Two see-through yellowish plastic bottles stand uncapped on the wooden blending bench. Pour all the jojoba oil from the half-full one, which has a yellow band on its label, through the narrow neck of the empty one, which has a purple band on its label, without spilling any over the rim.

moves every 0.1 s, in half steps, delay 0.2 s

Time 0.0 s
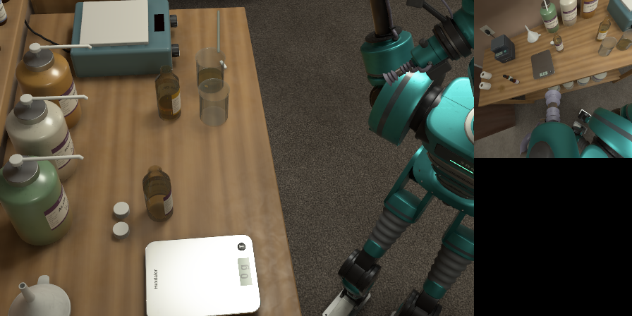C553 R563656407428569488493510599040e562639472

hold
R495504503
R488510510
R474520522502504502500
R457530533502506502500
R443540545504506503500e469538547
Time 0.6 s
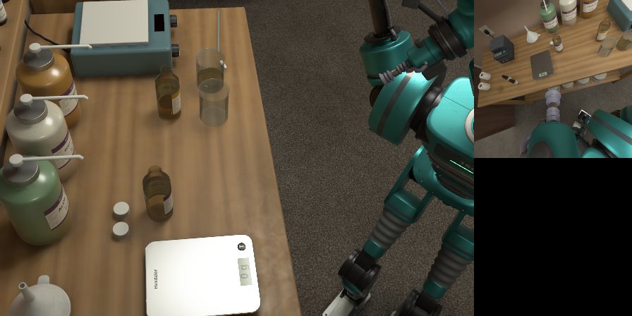C553 R561657409428568488493510599040e560640473

R435548555504508503500e480544564
R432552561503508505500e493548572
R434552561503508505500e499554573
R434550561504508503500e500558567
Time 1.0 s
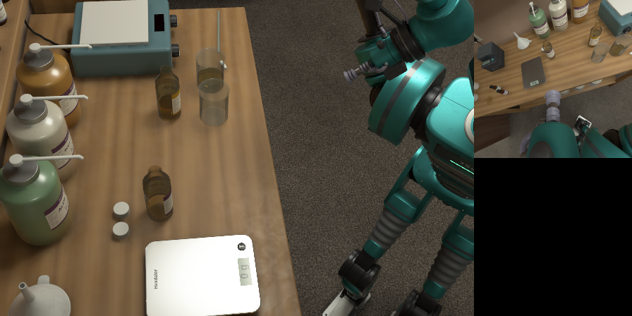C553 R548667419426567494499508600040e555648483

R432550563504508503500e500564565
R432550563503508505500e505566562
R432550561505508505500e514566557
R432550561505508505500e529558554
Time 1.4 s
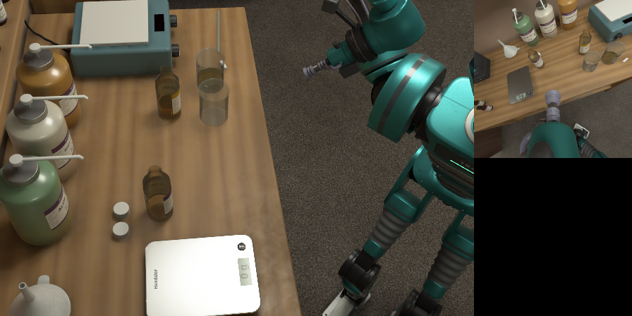C553 R533678433424565499504505600040e554661499

R432550563504508503500e532558548
R432548563504510503500e529556542
R430550561503510505500
R430552561503508505500
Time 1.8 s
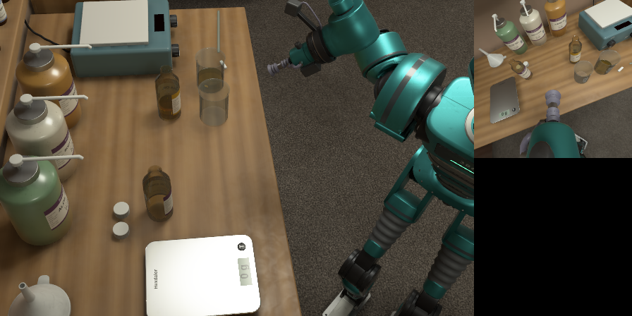C553 R518690446422563505509503600040e559675511

R428552560503508505500
R427552558504508503500
R425554554502506502500
R424554549502504502500
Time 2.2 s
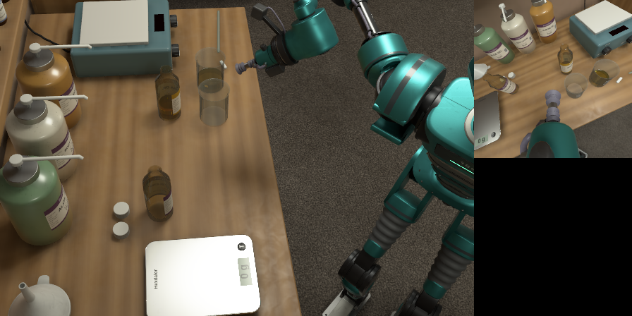C553 R503701459421560511514501599040e565685517

R425554545
R432550537
R442540528
R458530519
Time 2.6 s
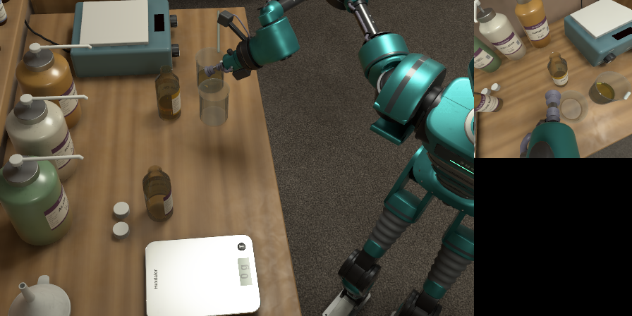C553 R486714468421560513516500599040e566688518

R474520510
R485510505
hold
hold
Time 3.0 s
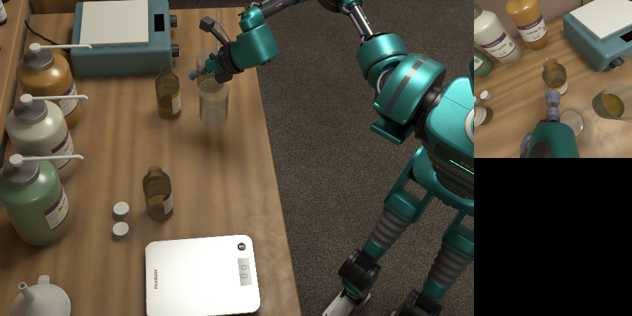C553 R478720471421560513516500599040e562689517

hold
R493504503
R482512507500500500460
R472520509500498500500
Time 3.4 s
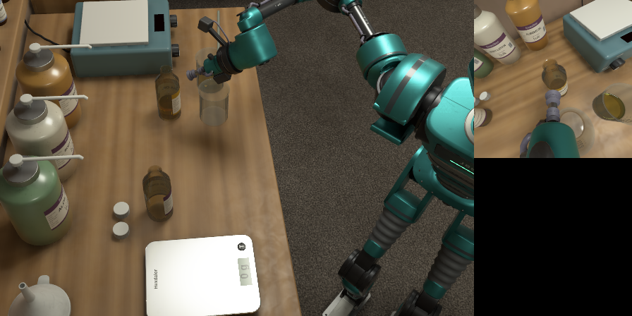C553 R478720471421559513516500599040e562689517

R466522508
R472520507
R481514503
R489508502
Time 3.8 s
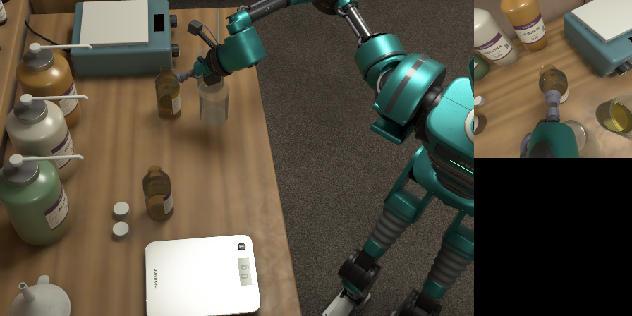C553 R471724473421560513516500599000e559690516

R494504501
hold
R498502500
hold
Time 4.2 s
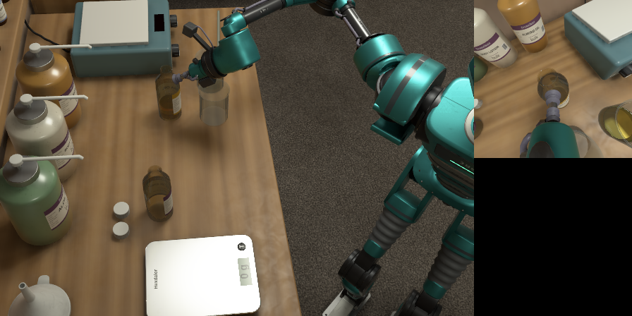C553 R469726474421559513516500599000e557691515

hold
hold
hold
R498500500
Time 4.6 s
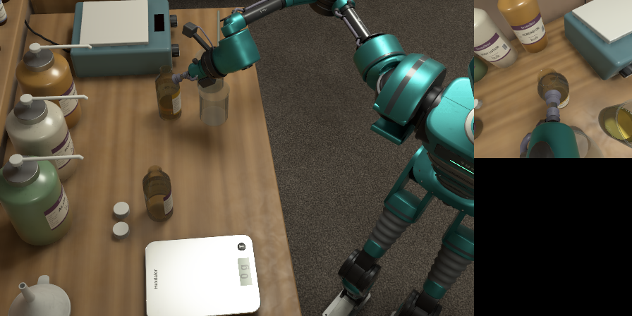C553 R469726474420559513516500599000e557691515

R500496500
R500488500
R500480500e502504502
R500478502
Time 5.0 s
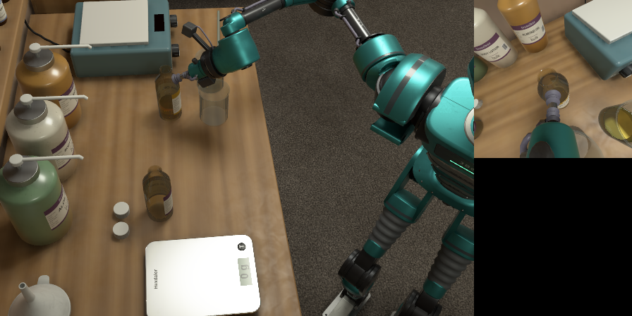C553 R469725474421560513516500599000e557691515

R500482500
R500488500
hold
hold
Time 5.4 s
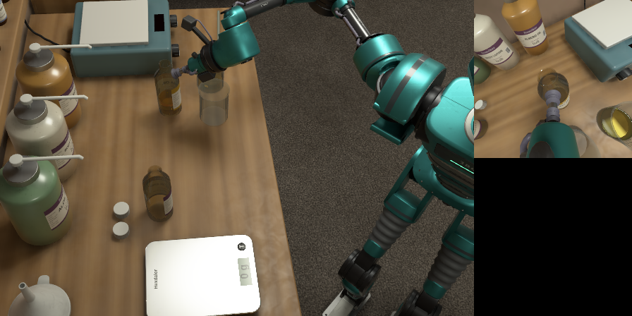C553 R469721474421560512516500599000e557691515

hold
R502500500502496500500
R502498502506494501500
R502496502510490500500
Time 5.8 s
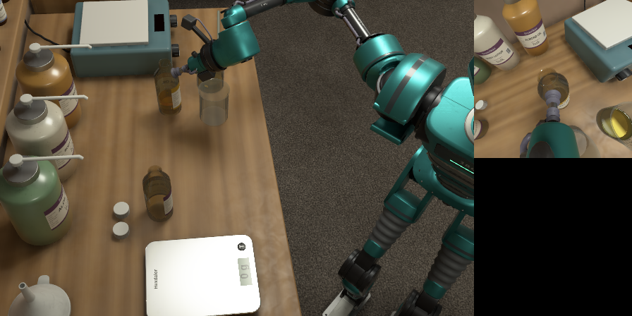C553 R469721474421560512515500599000e557691515

R500494502514484501500
R498492500518480501500
R498490498520476500500
R499490494523474498500
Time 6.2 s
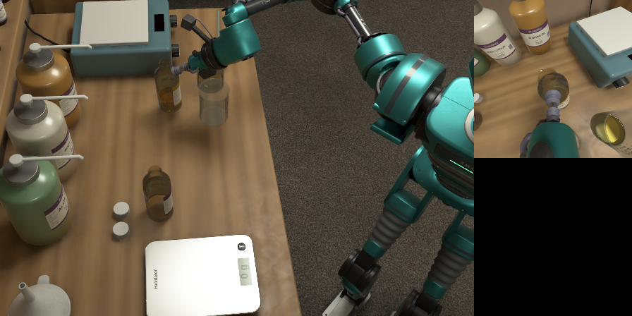C553 R469720474419558510506491599000e559690516

R498492489524472500500
R497492483524472500500
R496490479524472500500
R494492475524472500500
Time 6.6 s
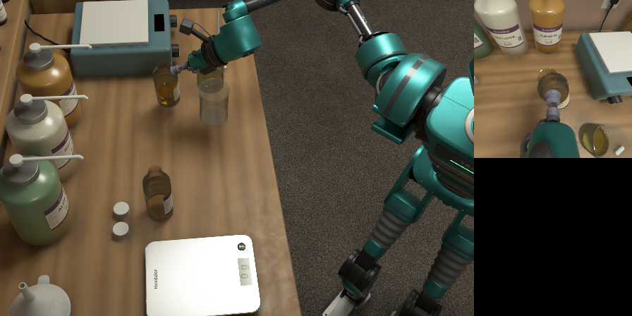C553 R469718472418558504486474595000e560688515

R495494473524472500500e487500494
R494494468527472499500
R494492466526474501500
R493494462524474500500
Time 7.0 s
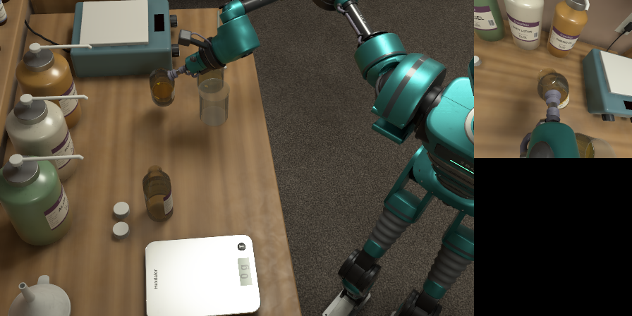C553 R467717467418558497466457584000e558686514

R493494460524472500500
R492494456524472500500
R490494453524472500500
R490494453525472498500
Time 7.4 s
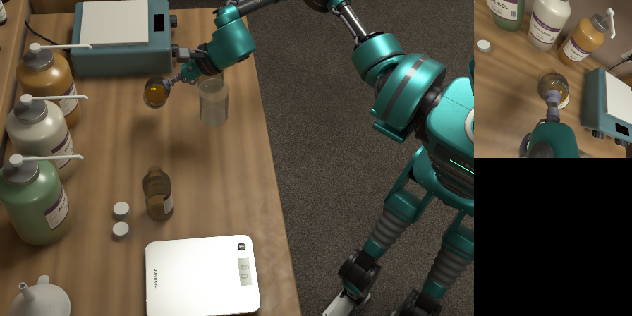C553 R466715458420559492451442565000e553685511

R490494453524472500500
R491494450524472500500
R491494450524474500500
R489496449524474500500e458526472
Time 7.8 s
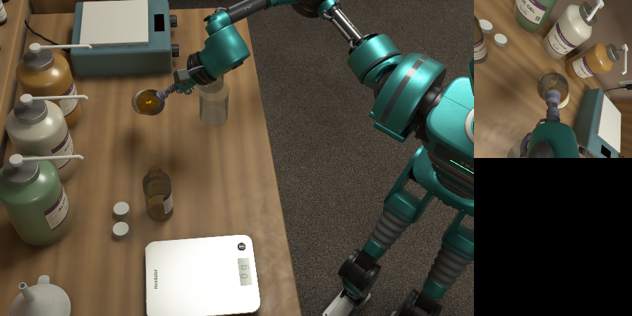C553 R463714447422561486439432541000e546686507

R489494449524472500500
R489494447524472500500
R491496448524474500500
R489496449524474500500
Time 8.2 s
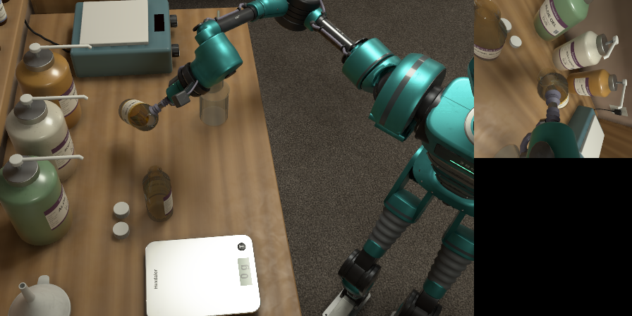C553 R461713436426565482433427514000e537691501

R489494451524472500500
R490494453524474500500
R492496456522476502500
R493496462518478501500
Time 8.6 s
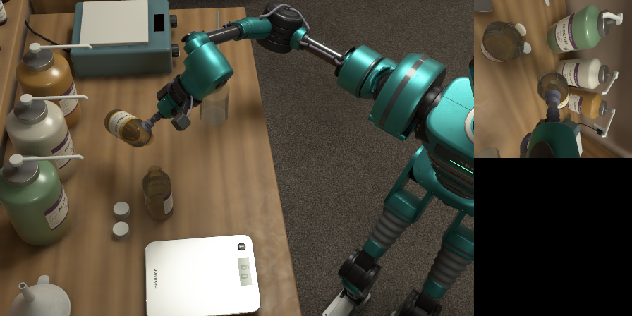C553 R459712425430569480432428487000e527700492

R495496471516482501500
R496496477514486501500
R497498483510490500500
R498498489506492501500
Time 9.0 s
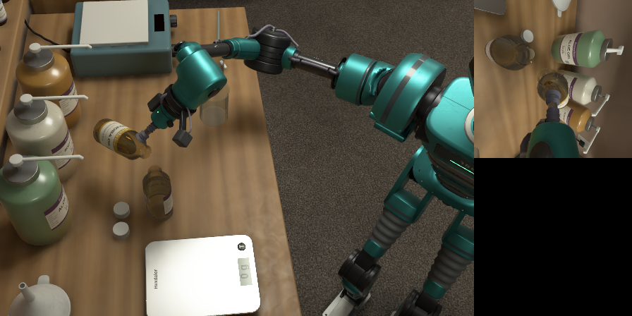C553 R457711417433572479436431467000e521709482

R497498493504496501500
R498500498502498500500
R500500498
hold
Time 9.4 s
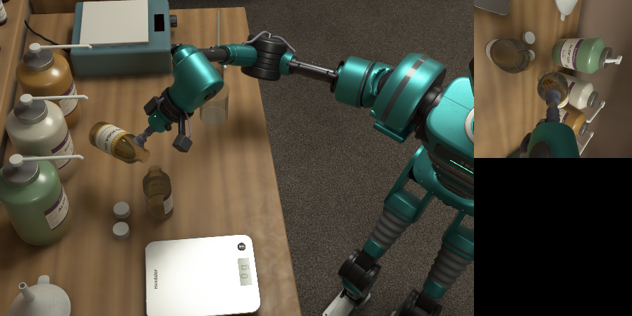C553 R456711415434573479438432461000e519710478

hold
R502498498504500503500
R507498497507500507500
R510498492510500512500
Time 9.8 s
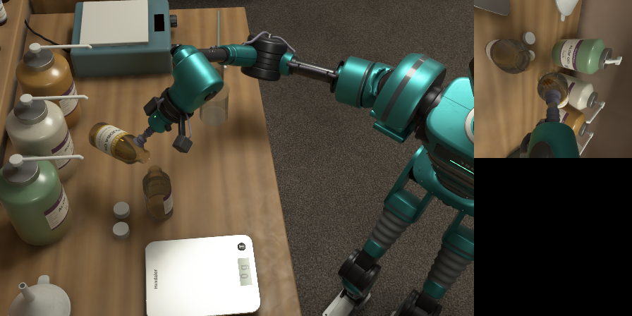C553 R456711415434572479438432460000e519710478

R512498490514500515500
R512498490516498515500
R514500490514498515500
R512502492510500512500
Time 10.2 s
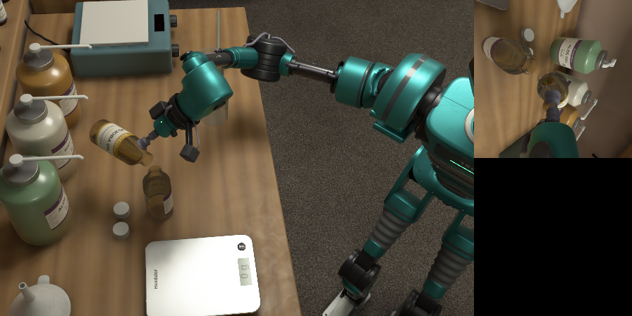C553 R459711413428568485444431454000e519711477

R507504493508500510500
R505502497508500510500
R504498499508500510500
R502498498507500507500
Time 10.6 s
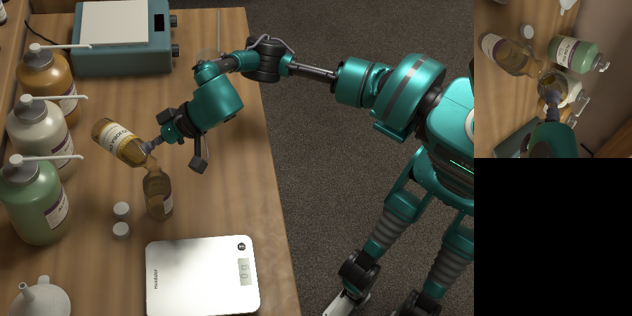C553 R461711411422562490450430449000e519711477

R502498498507500507500
R502498498506500509500
R502498498506500509500
R502498498505500505500
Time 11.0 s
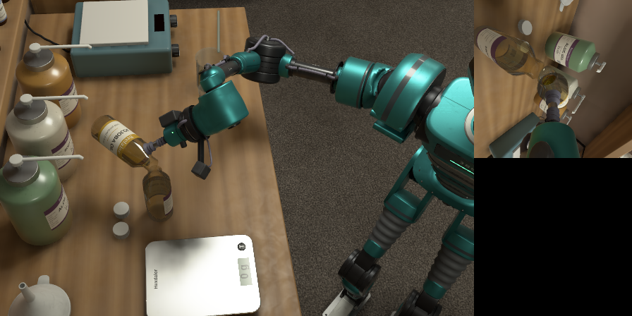C553 R461711411419558494455430445000e519711476

R500498498504500503500
hold
R500500500502500502500
hold
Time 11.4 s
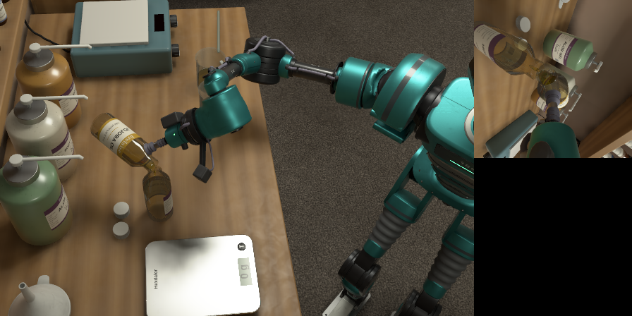C553 R461711411417555495457430443000e519711476

R502500500502500502500
R502498500
R500498500502500502500
R500498500502500502500
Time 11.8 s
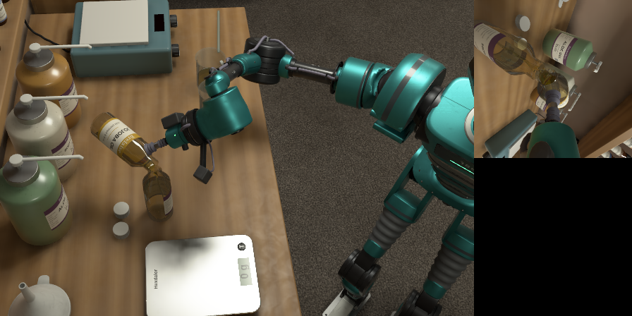C553 R462711411416554496458430442000e519711476

R502500498502498502500
R502500498502500502500
R500500500502500502500
R500498500504500503500
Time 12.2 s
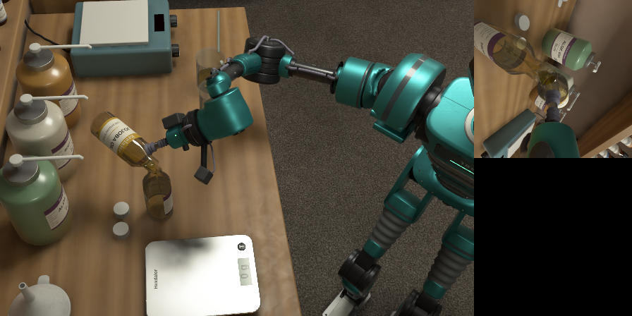C553 R462711411415553496459430441000e519711476

hold
R500500500502500502500
R500500500
R502500500502500502500
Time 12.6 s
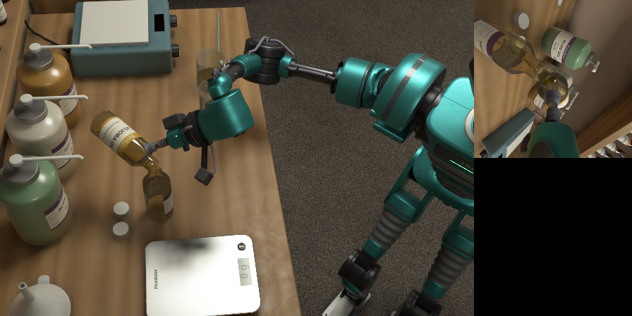C553 R462710411414551497460430440000e519711476

R502498498
R500498498502500502500
R500500500502500502500
R502500500504500503500
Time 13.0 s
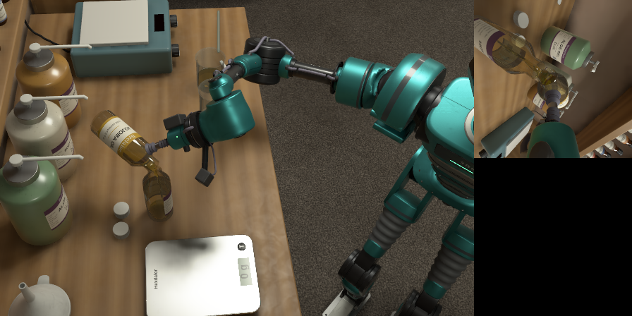C553 R462710410414550498461430440000e519711476

hold
R500498498502500502500
R500500498502500502500
R502500500502500502500
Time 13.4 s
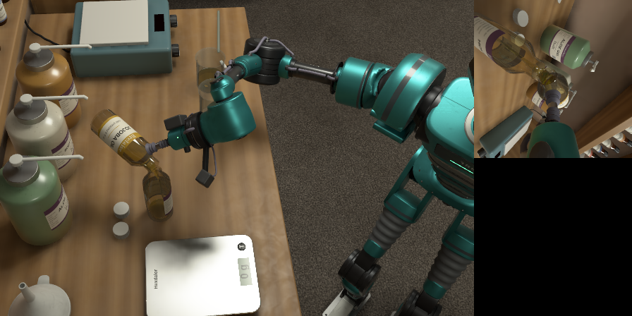C553 R462710410413549499462431438000e519711476

R502500500502500502500
R500498500504500503500
R500498498503500505500
hold
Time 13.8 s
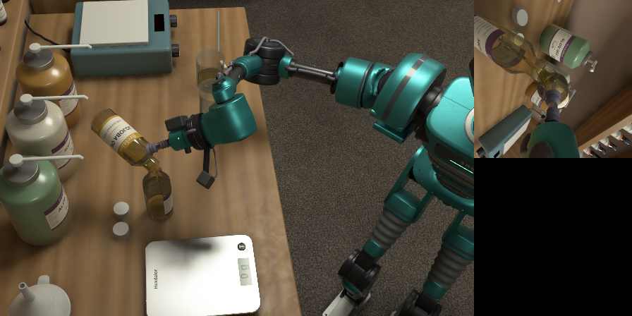C553 R462710410412547499463431437000e519712476

R502500498502500502500
R502500500504500503500
R500498500503498505500
R500498498503500505500
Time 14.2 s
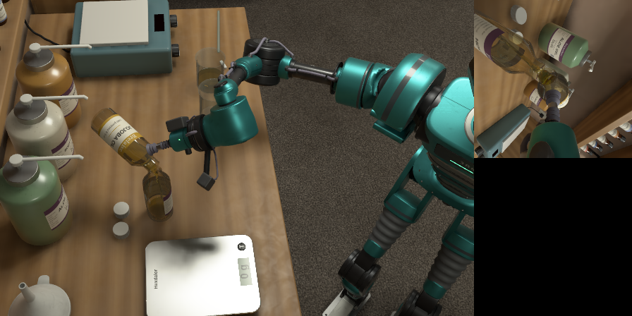C553 R463710410411545500465431436000e518712475

R502500498503500505500
hold
R500500500502500500500
hold
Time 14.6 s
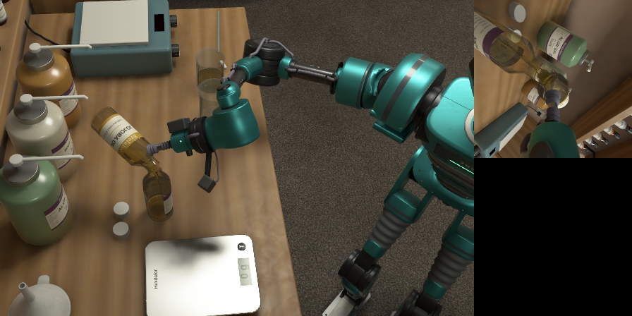C553 R463710410409542501467432435000e518712475

hold
hold
hold
hold
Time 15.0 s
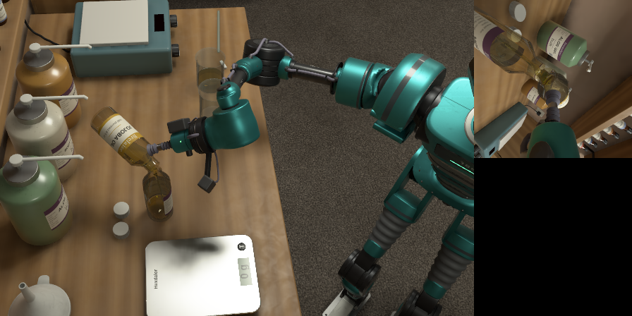C553 R463710410410543501467432434000e518712475

hold
hold
R500498500502500502500
R502498500503500505500
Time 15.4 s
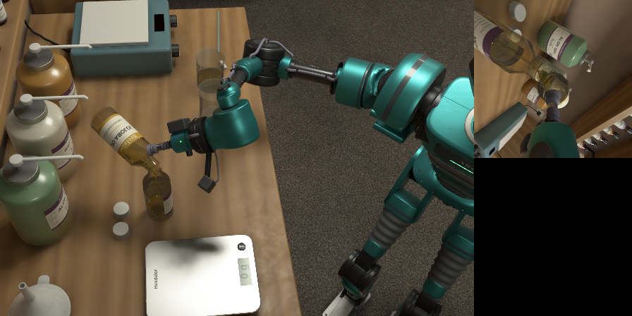C553 R463710410410543501467432434000e518712475

R502500498505500507500
R502500498507500507500
R502498498507500507500
R502498498506500509500
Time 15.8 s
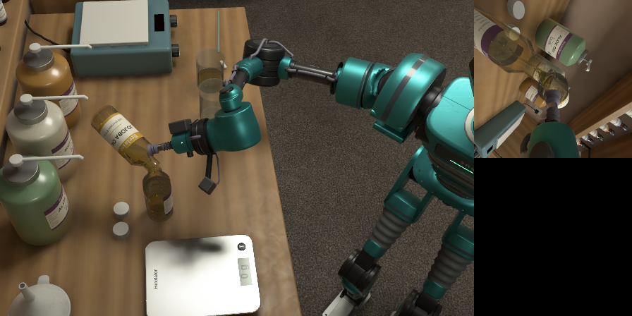C553 R463710410408539502470433432000e518712475

R505498497508500510500
R505498497508500510500
R505498497510500512500
R505498495512500514500e498496498
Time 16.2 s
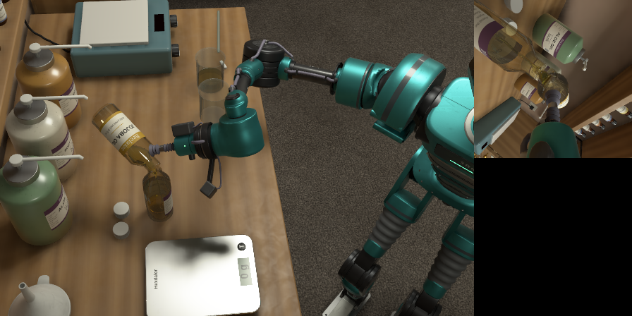C553 R464710409406533504474435428000e518712475

R506496489510498514500e498474502
R505498493510498512500e499456506
R505500497510500510500e498452500
R503502496508500510500e499454496
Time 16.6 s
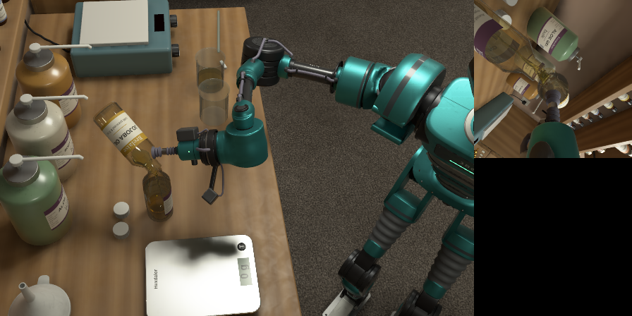C553 R465709407403522506481438423000e518710474

R502500498508500510500
R505502495510500510500e499464492
R505502497512500512500e505426485
R504496503510500512500e507426485
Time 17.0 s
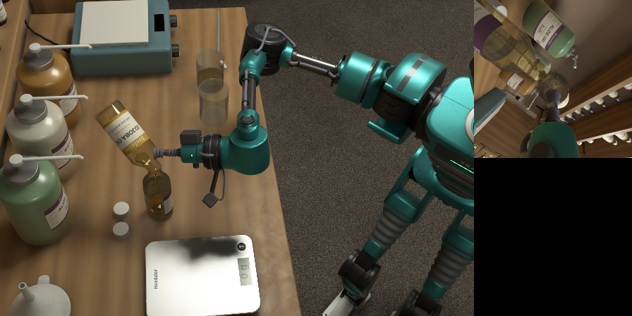C553 R466709407401514507486443419000e518701475

R501494508510502512500e508438487
R501498504507502507500e504464487
R502502500506502503500
hold
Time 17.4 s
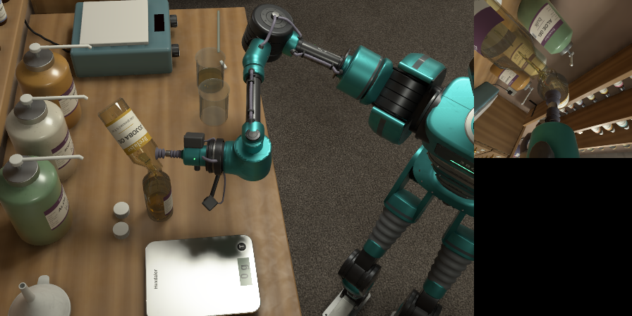C553 R466709407400505508491447415000e519688472

hold
hold
hold
hold
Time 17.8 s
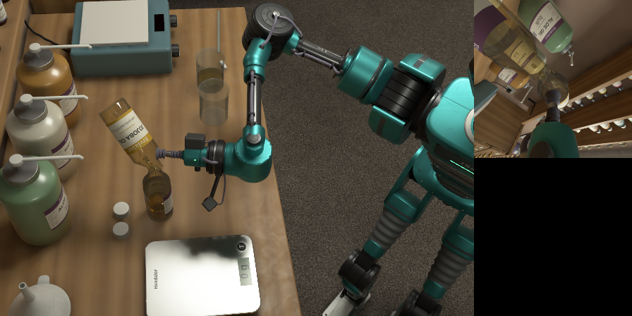C553 R467709407400504509490449415000e519686470

hold
hold
hold
hold
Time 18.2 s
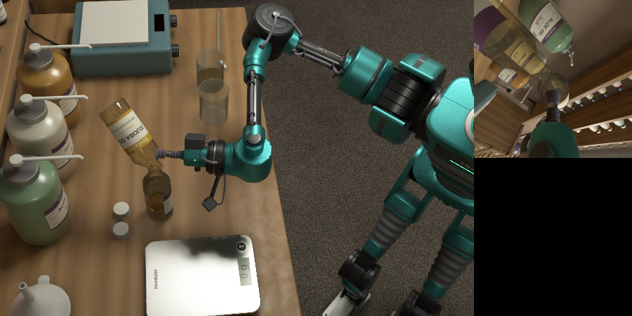C553 R467709407400504509490449415000e519686470

hold
hold
hold
hold
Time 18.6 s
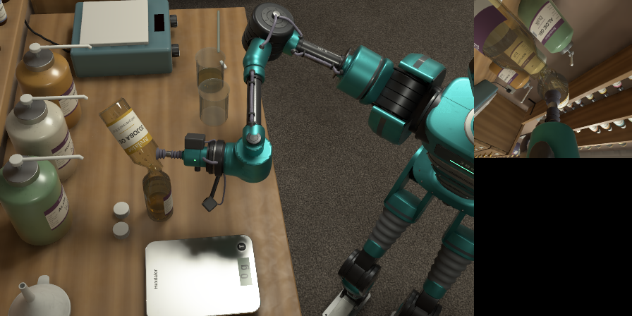C553 R467709407400504509490449415000e519686470

hold
hold
hold
hold
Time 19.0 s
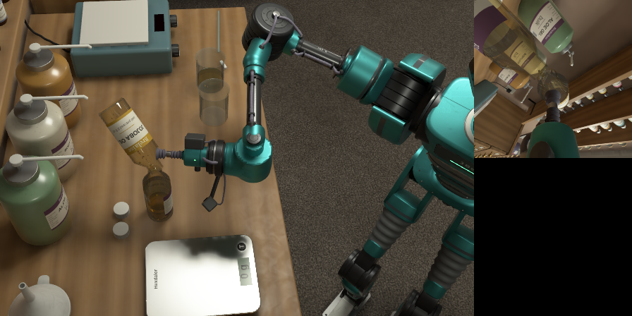C553 R467709407400504509490449415000e519686471

hold
hold
hold
hold
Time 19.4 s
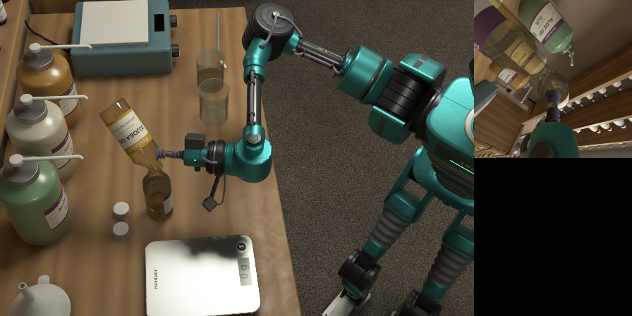C553 R467709407400504509490449415000e519686471

hold
hold
hold
hold
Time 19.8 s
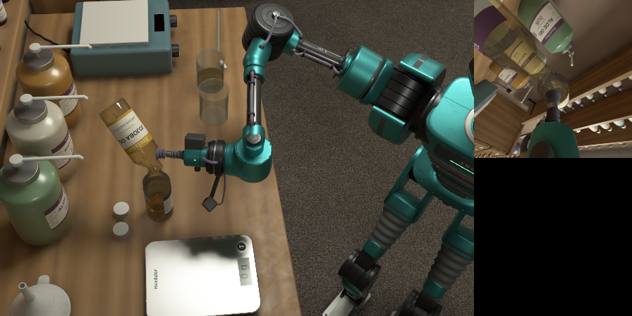C553 R467709407400504509490449415000e519686471

hold
hold
hold
hold
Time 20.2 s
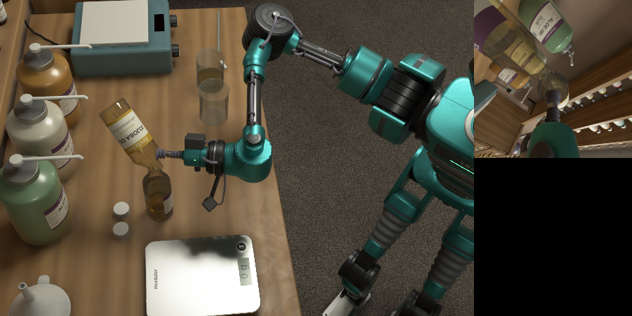C553 R467709407400504509490449415000e519686471

hold
hold
hold
hold
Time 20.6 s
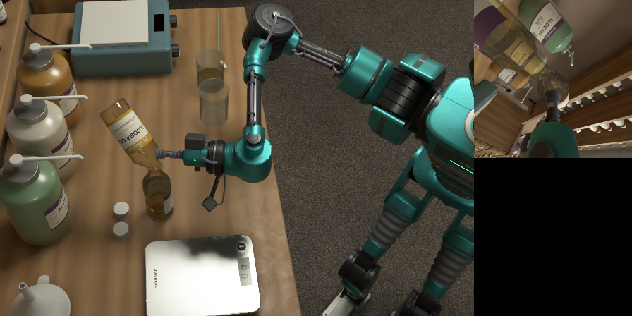C553 R467709407400504509490449415000e519686471

hold
hold
hold
hold
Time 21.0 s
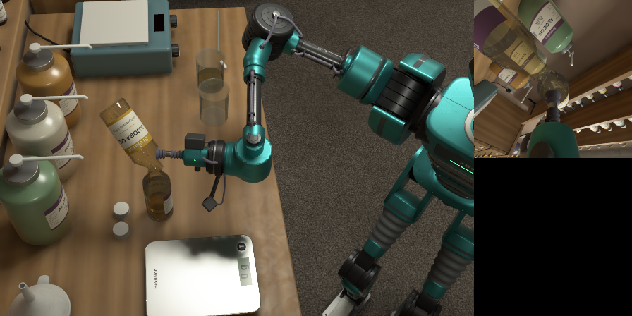C553 R467709407400504509490449415000e519686471

hold
hold
hold
hold
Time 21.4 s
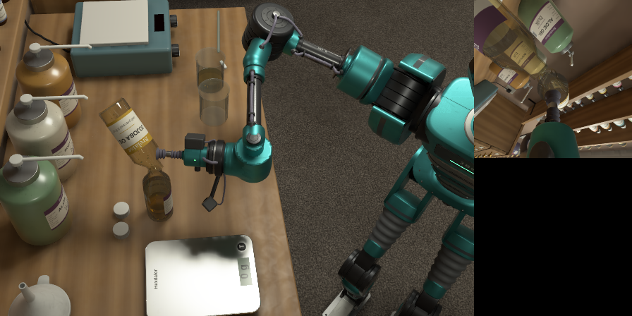C553 R467709407400504509490449415000e519686471

hold
hold
hold
hold
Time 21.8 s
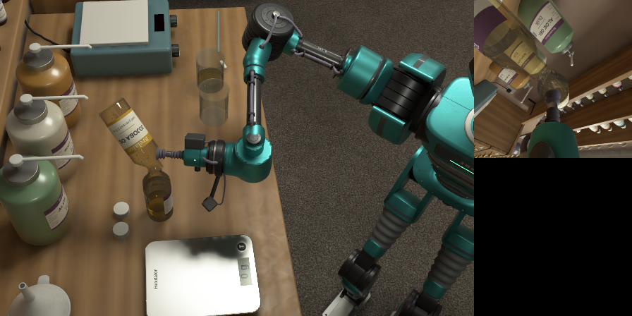C553 R467709407400504509490449415000e519686471

hold
hold
hold
hold
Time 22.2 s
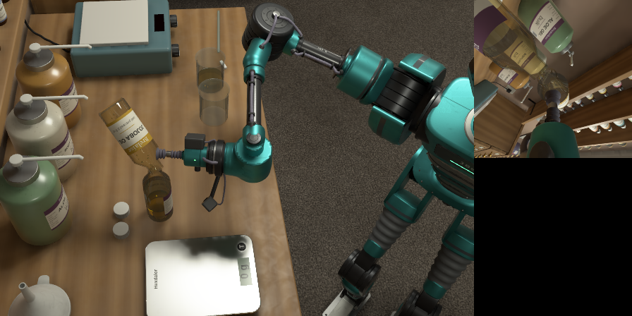C553 R467709407400504509490449415000e519686471

hold
hold
hold
hold
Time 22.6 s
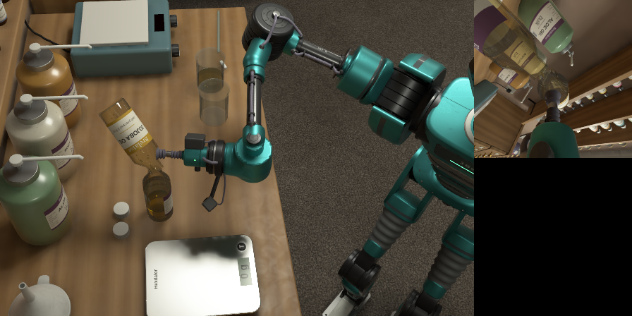C553 R467709407400504509490449415000e519686471

hold
hold
hold
hold
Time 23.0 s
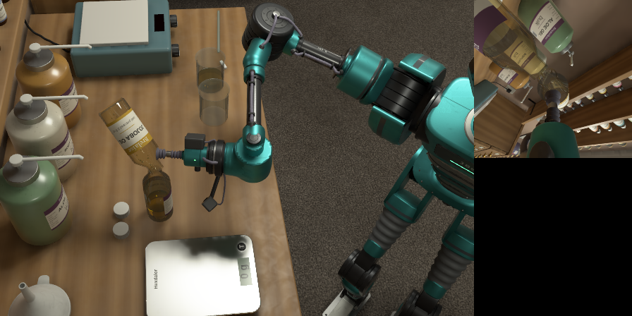C553 R467709407400504509490449415000e519686471

hold
hold
hold
R498498502496500497500
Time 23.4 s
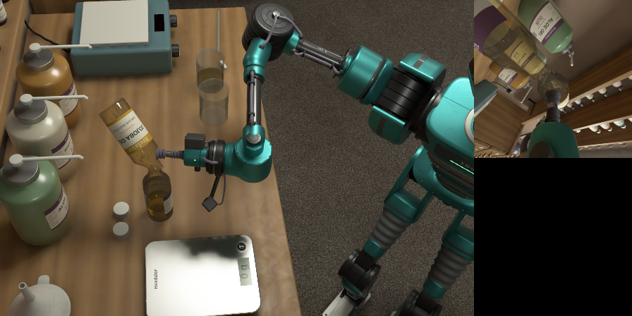C553 R467709407400504509490449415000e519686471

R496496501491500492500
R495496503487500483500e501516516
R493496507480500476500
R490496510476500473500e502528523
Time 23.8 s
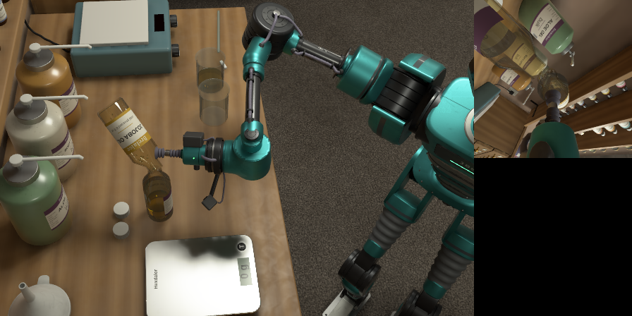C553 R466708407401509508488445417000e519687471

R490496508477500471500e502526521
R490498508477498471500e503524519
R491500506475498471500e503520517
R490504508475500471500e502514511
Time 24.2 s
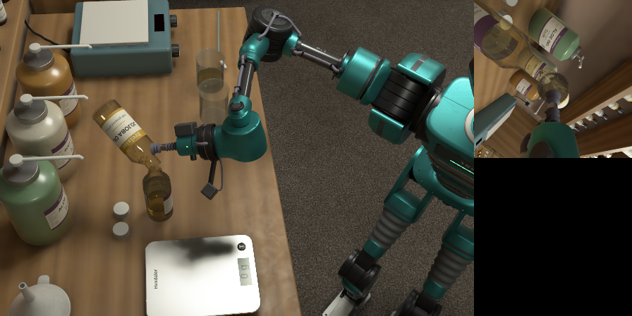C553 R464708409405531505475436428000e520692476

R490504508477500471500e502512511
R493506507477500471500e503508509
R493508507474502473500
R496508509472506475500
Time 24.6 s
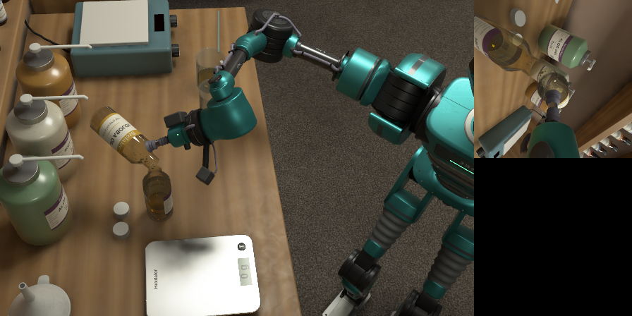C553 R462708411414551497460430440000e520696479

R499510514472508477500
R501510518471510481500
R502510525468514484500
R504510531468516488500
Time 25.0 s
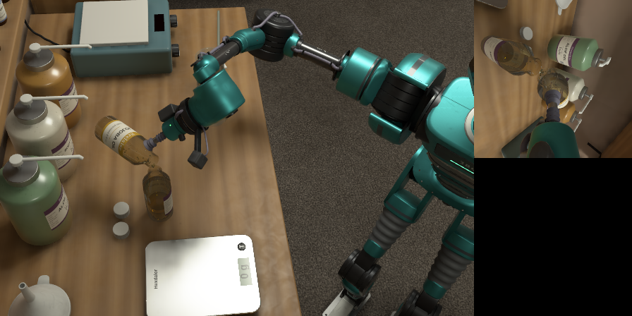C553 R461710413425565488445428458000e521697481

R505508538469520490500
R507508542470522495500
R508508544472524497500
R508506544474526499500
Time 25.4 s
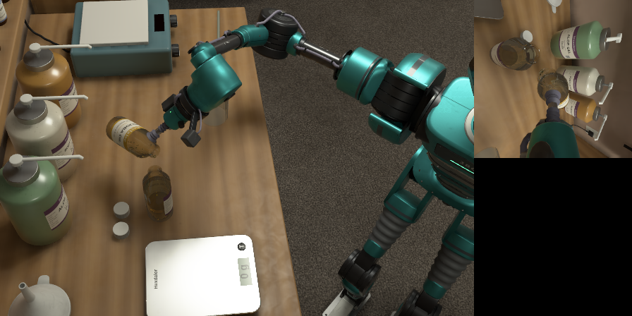C553 R462712420429568482434426485000e524702488

R508506546476528500500
R508506548475528502500
R508506548475528502500
R507506550473528501500
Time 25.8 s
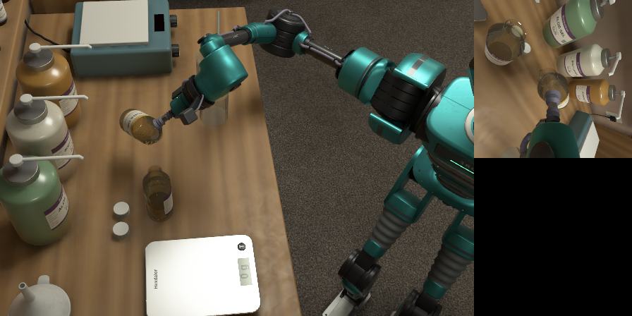C553 R464714431425564483434426513000e530707495

R507506550473528501500
R507504550475528502500
R507504550476528500500
R507506550476528500500
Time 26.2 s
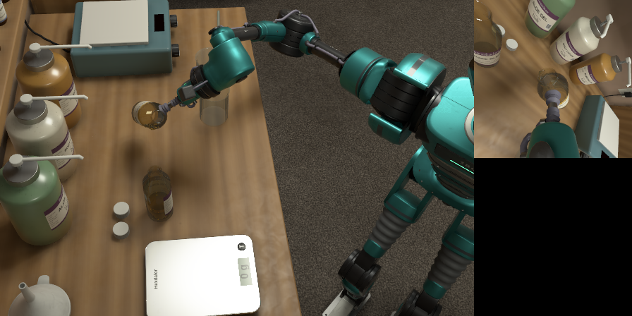C553 R466715442421560487440431542000e536713502

R506506548473528501500
R506506546473528501500
R504506545475528502500
R504506543475528502500
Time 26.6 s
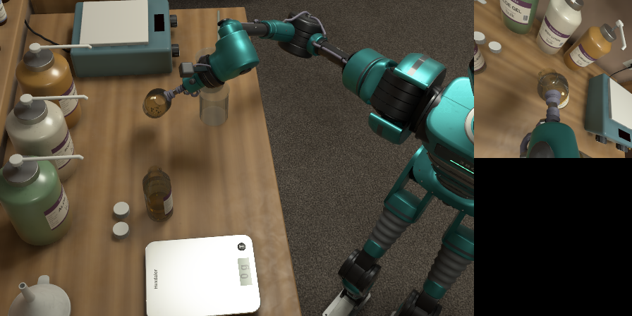C553 R467717453419558492452442566000e543718507

R505506540475528502500
R503506537475528502500
R504506535473526501500e519502509
R504508531473528501500e520496514
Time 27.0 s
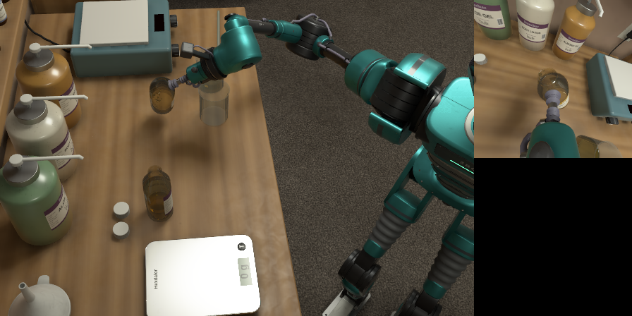C553 R468718462417556499469456585000e548722510

R503508527475528502500
R502508523476528500500
R501508518476526500500
R499508514477524502500
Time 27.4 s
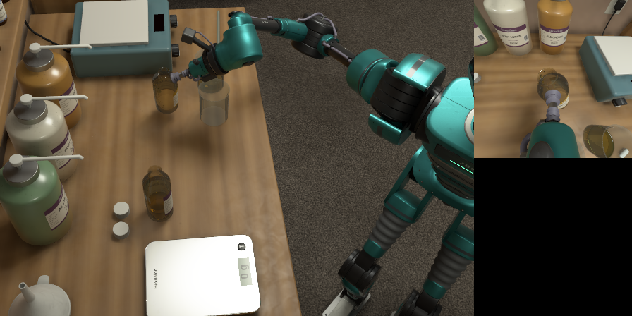C553 R469720469417556505489475596000e552722512

R500510512480522500500
R500510510482520501500e505494505
R501510508486516501500e505492505
R501514506490512500500
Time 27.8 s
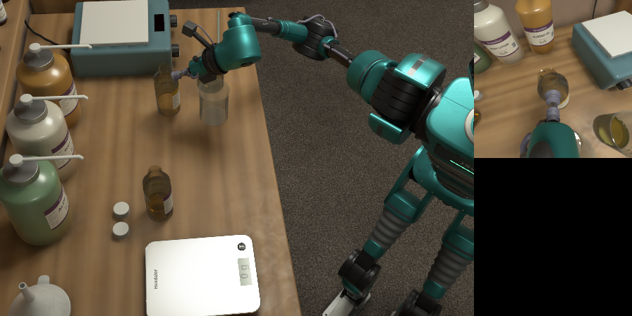C553 R469722472419557511507492599000e552724512

R501518508492508499500
R499516506
R500512502
hold
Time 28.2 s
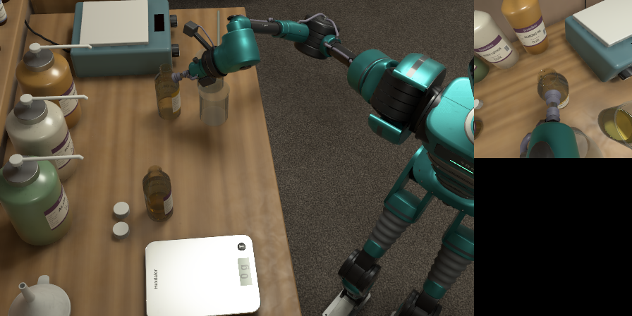C553 R469725474419558513515499599000e554723513

hold
hold
R500502500500500500530
hold
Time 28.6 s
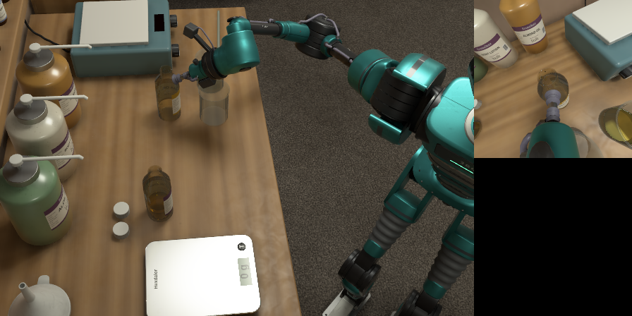C553 R469726474419558513515499599000e554724513

hold
hold
hold
hold
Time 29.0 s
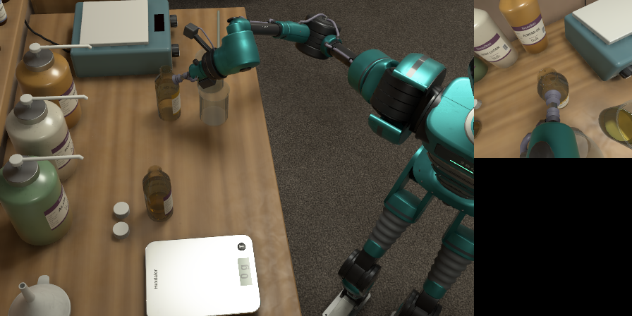C553 R469726474419558513515499599040e554724513

hold
hold
R500498500
R502496500
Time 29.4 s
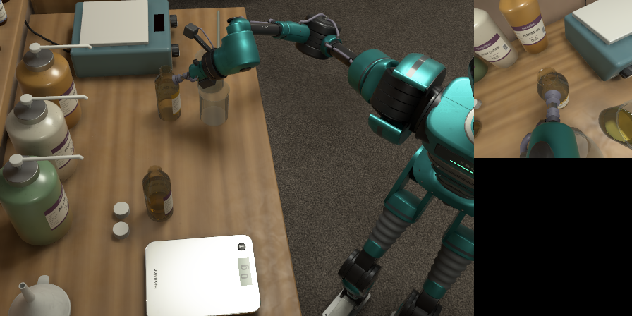C553 R469726474419558513515499599040e554724513

R511492498
R523486496
R536476494
R548466492
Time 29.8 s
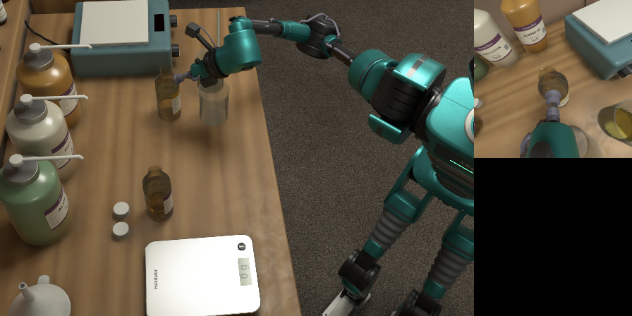C553 R471725473419558513515499599040e555724513

R554460492e509506504
R552464493e504506499
R540472495
R527480495
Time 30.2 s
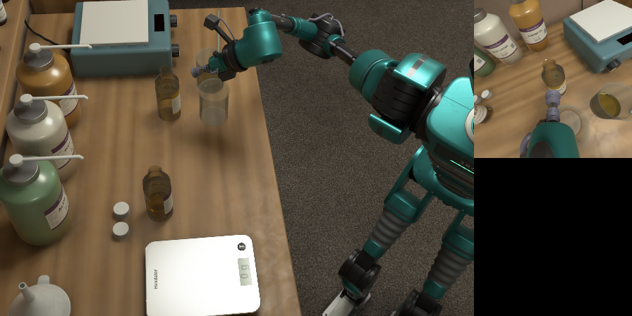C553 R482717472419558513515499599040e557724514

R515488497
R506496499
hold
hold
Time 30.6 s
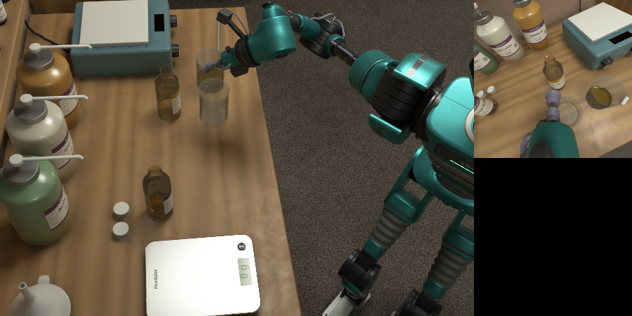C553 R487713471419558513515499599040e557724514

hold
hold
hold
hold
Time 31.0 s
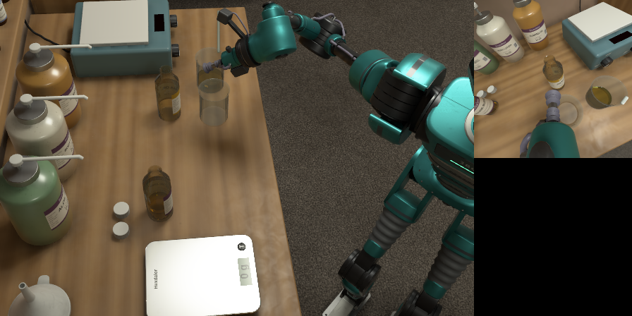C553 R487713471419558513515499599040e558724514

hold
hold
hold
hold
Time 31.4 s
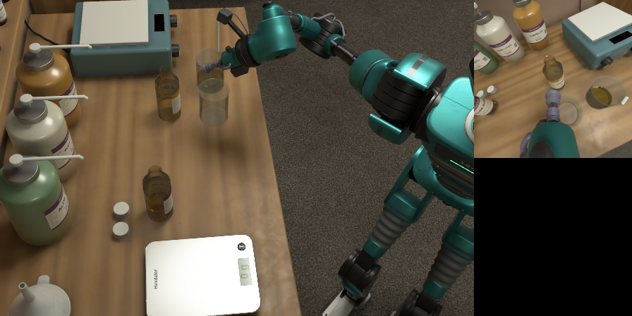C553 R487714471419558513515499599040e558724514

hold
hold
hold
hold
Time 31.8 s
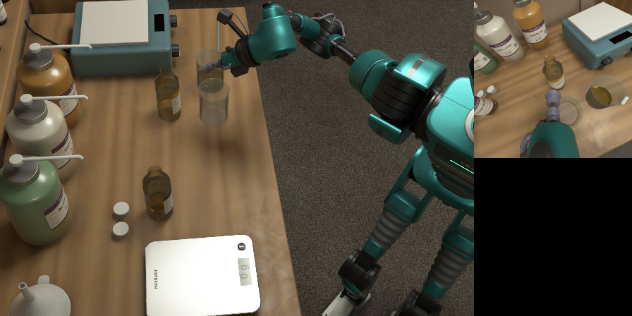C553 R487714471419558513515499599040e558724514

hold
hold
hold
hold
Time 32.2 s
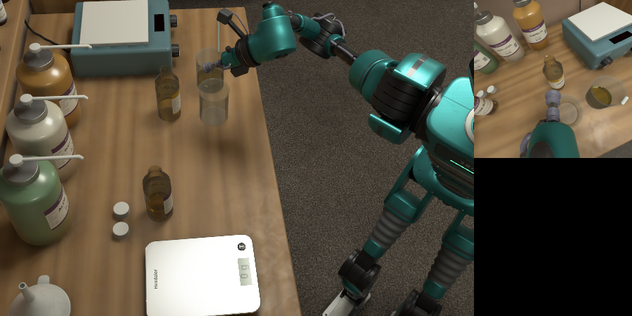C553 R487714471419558513515499599040e558724514

done
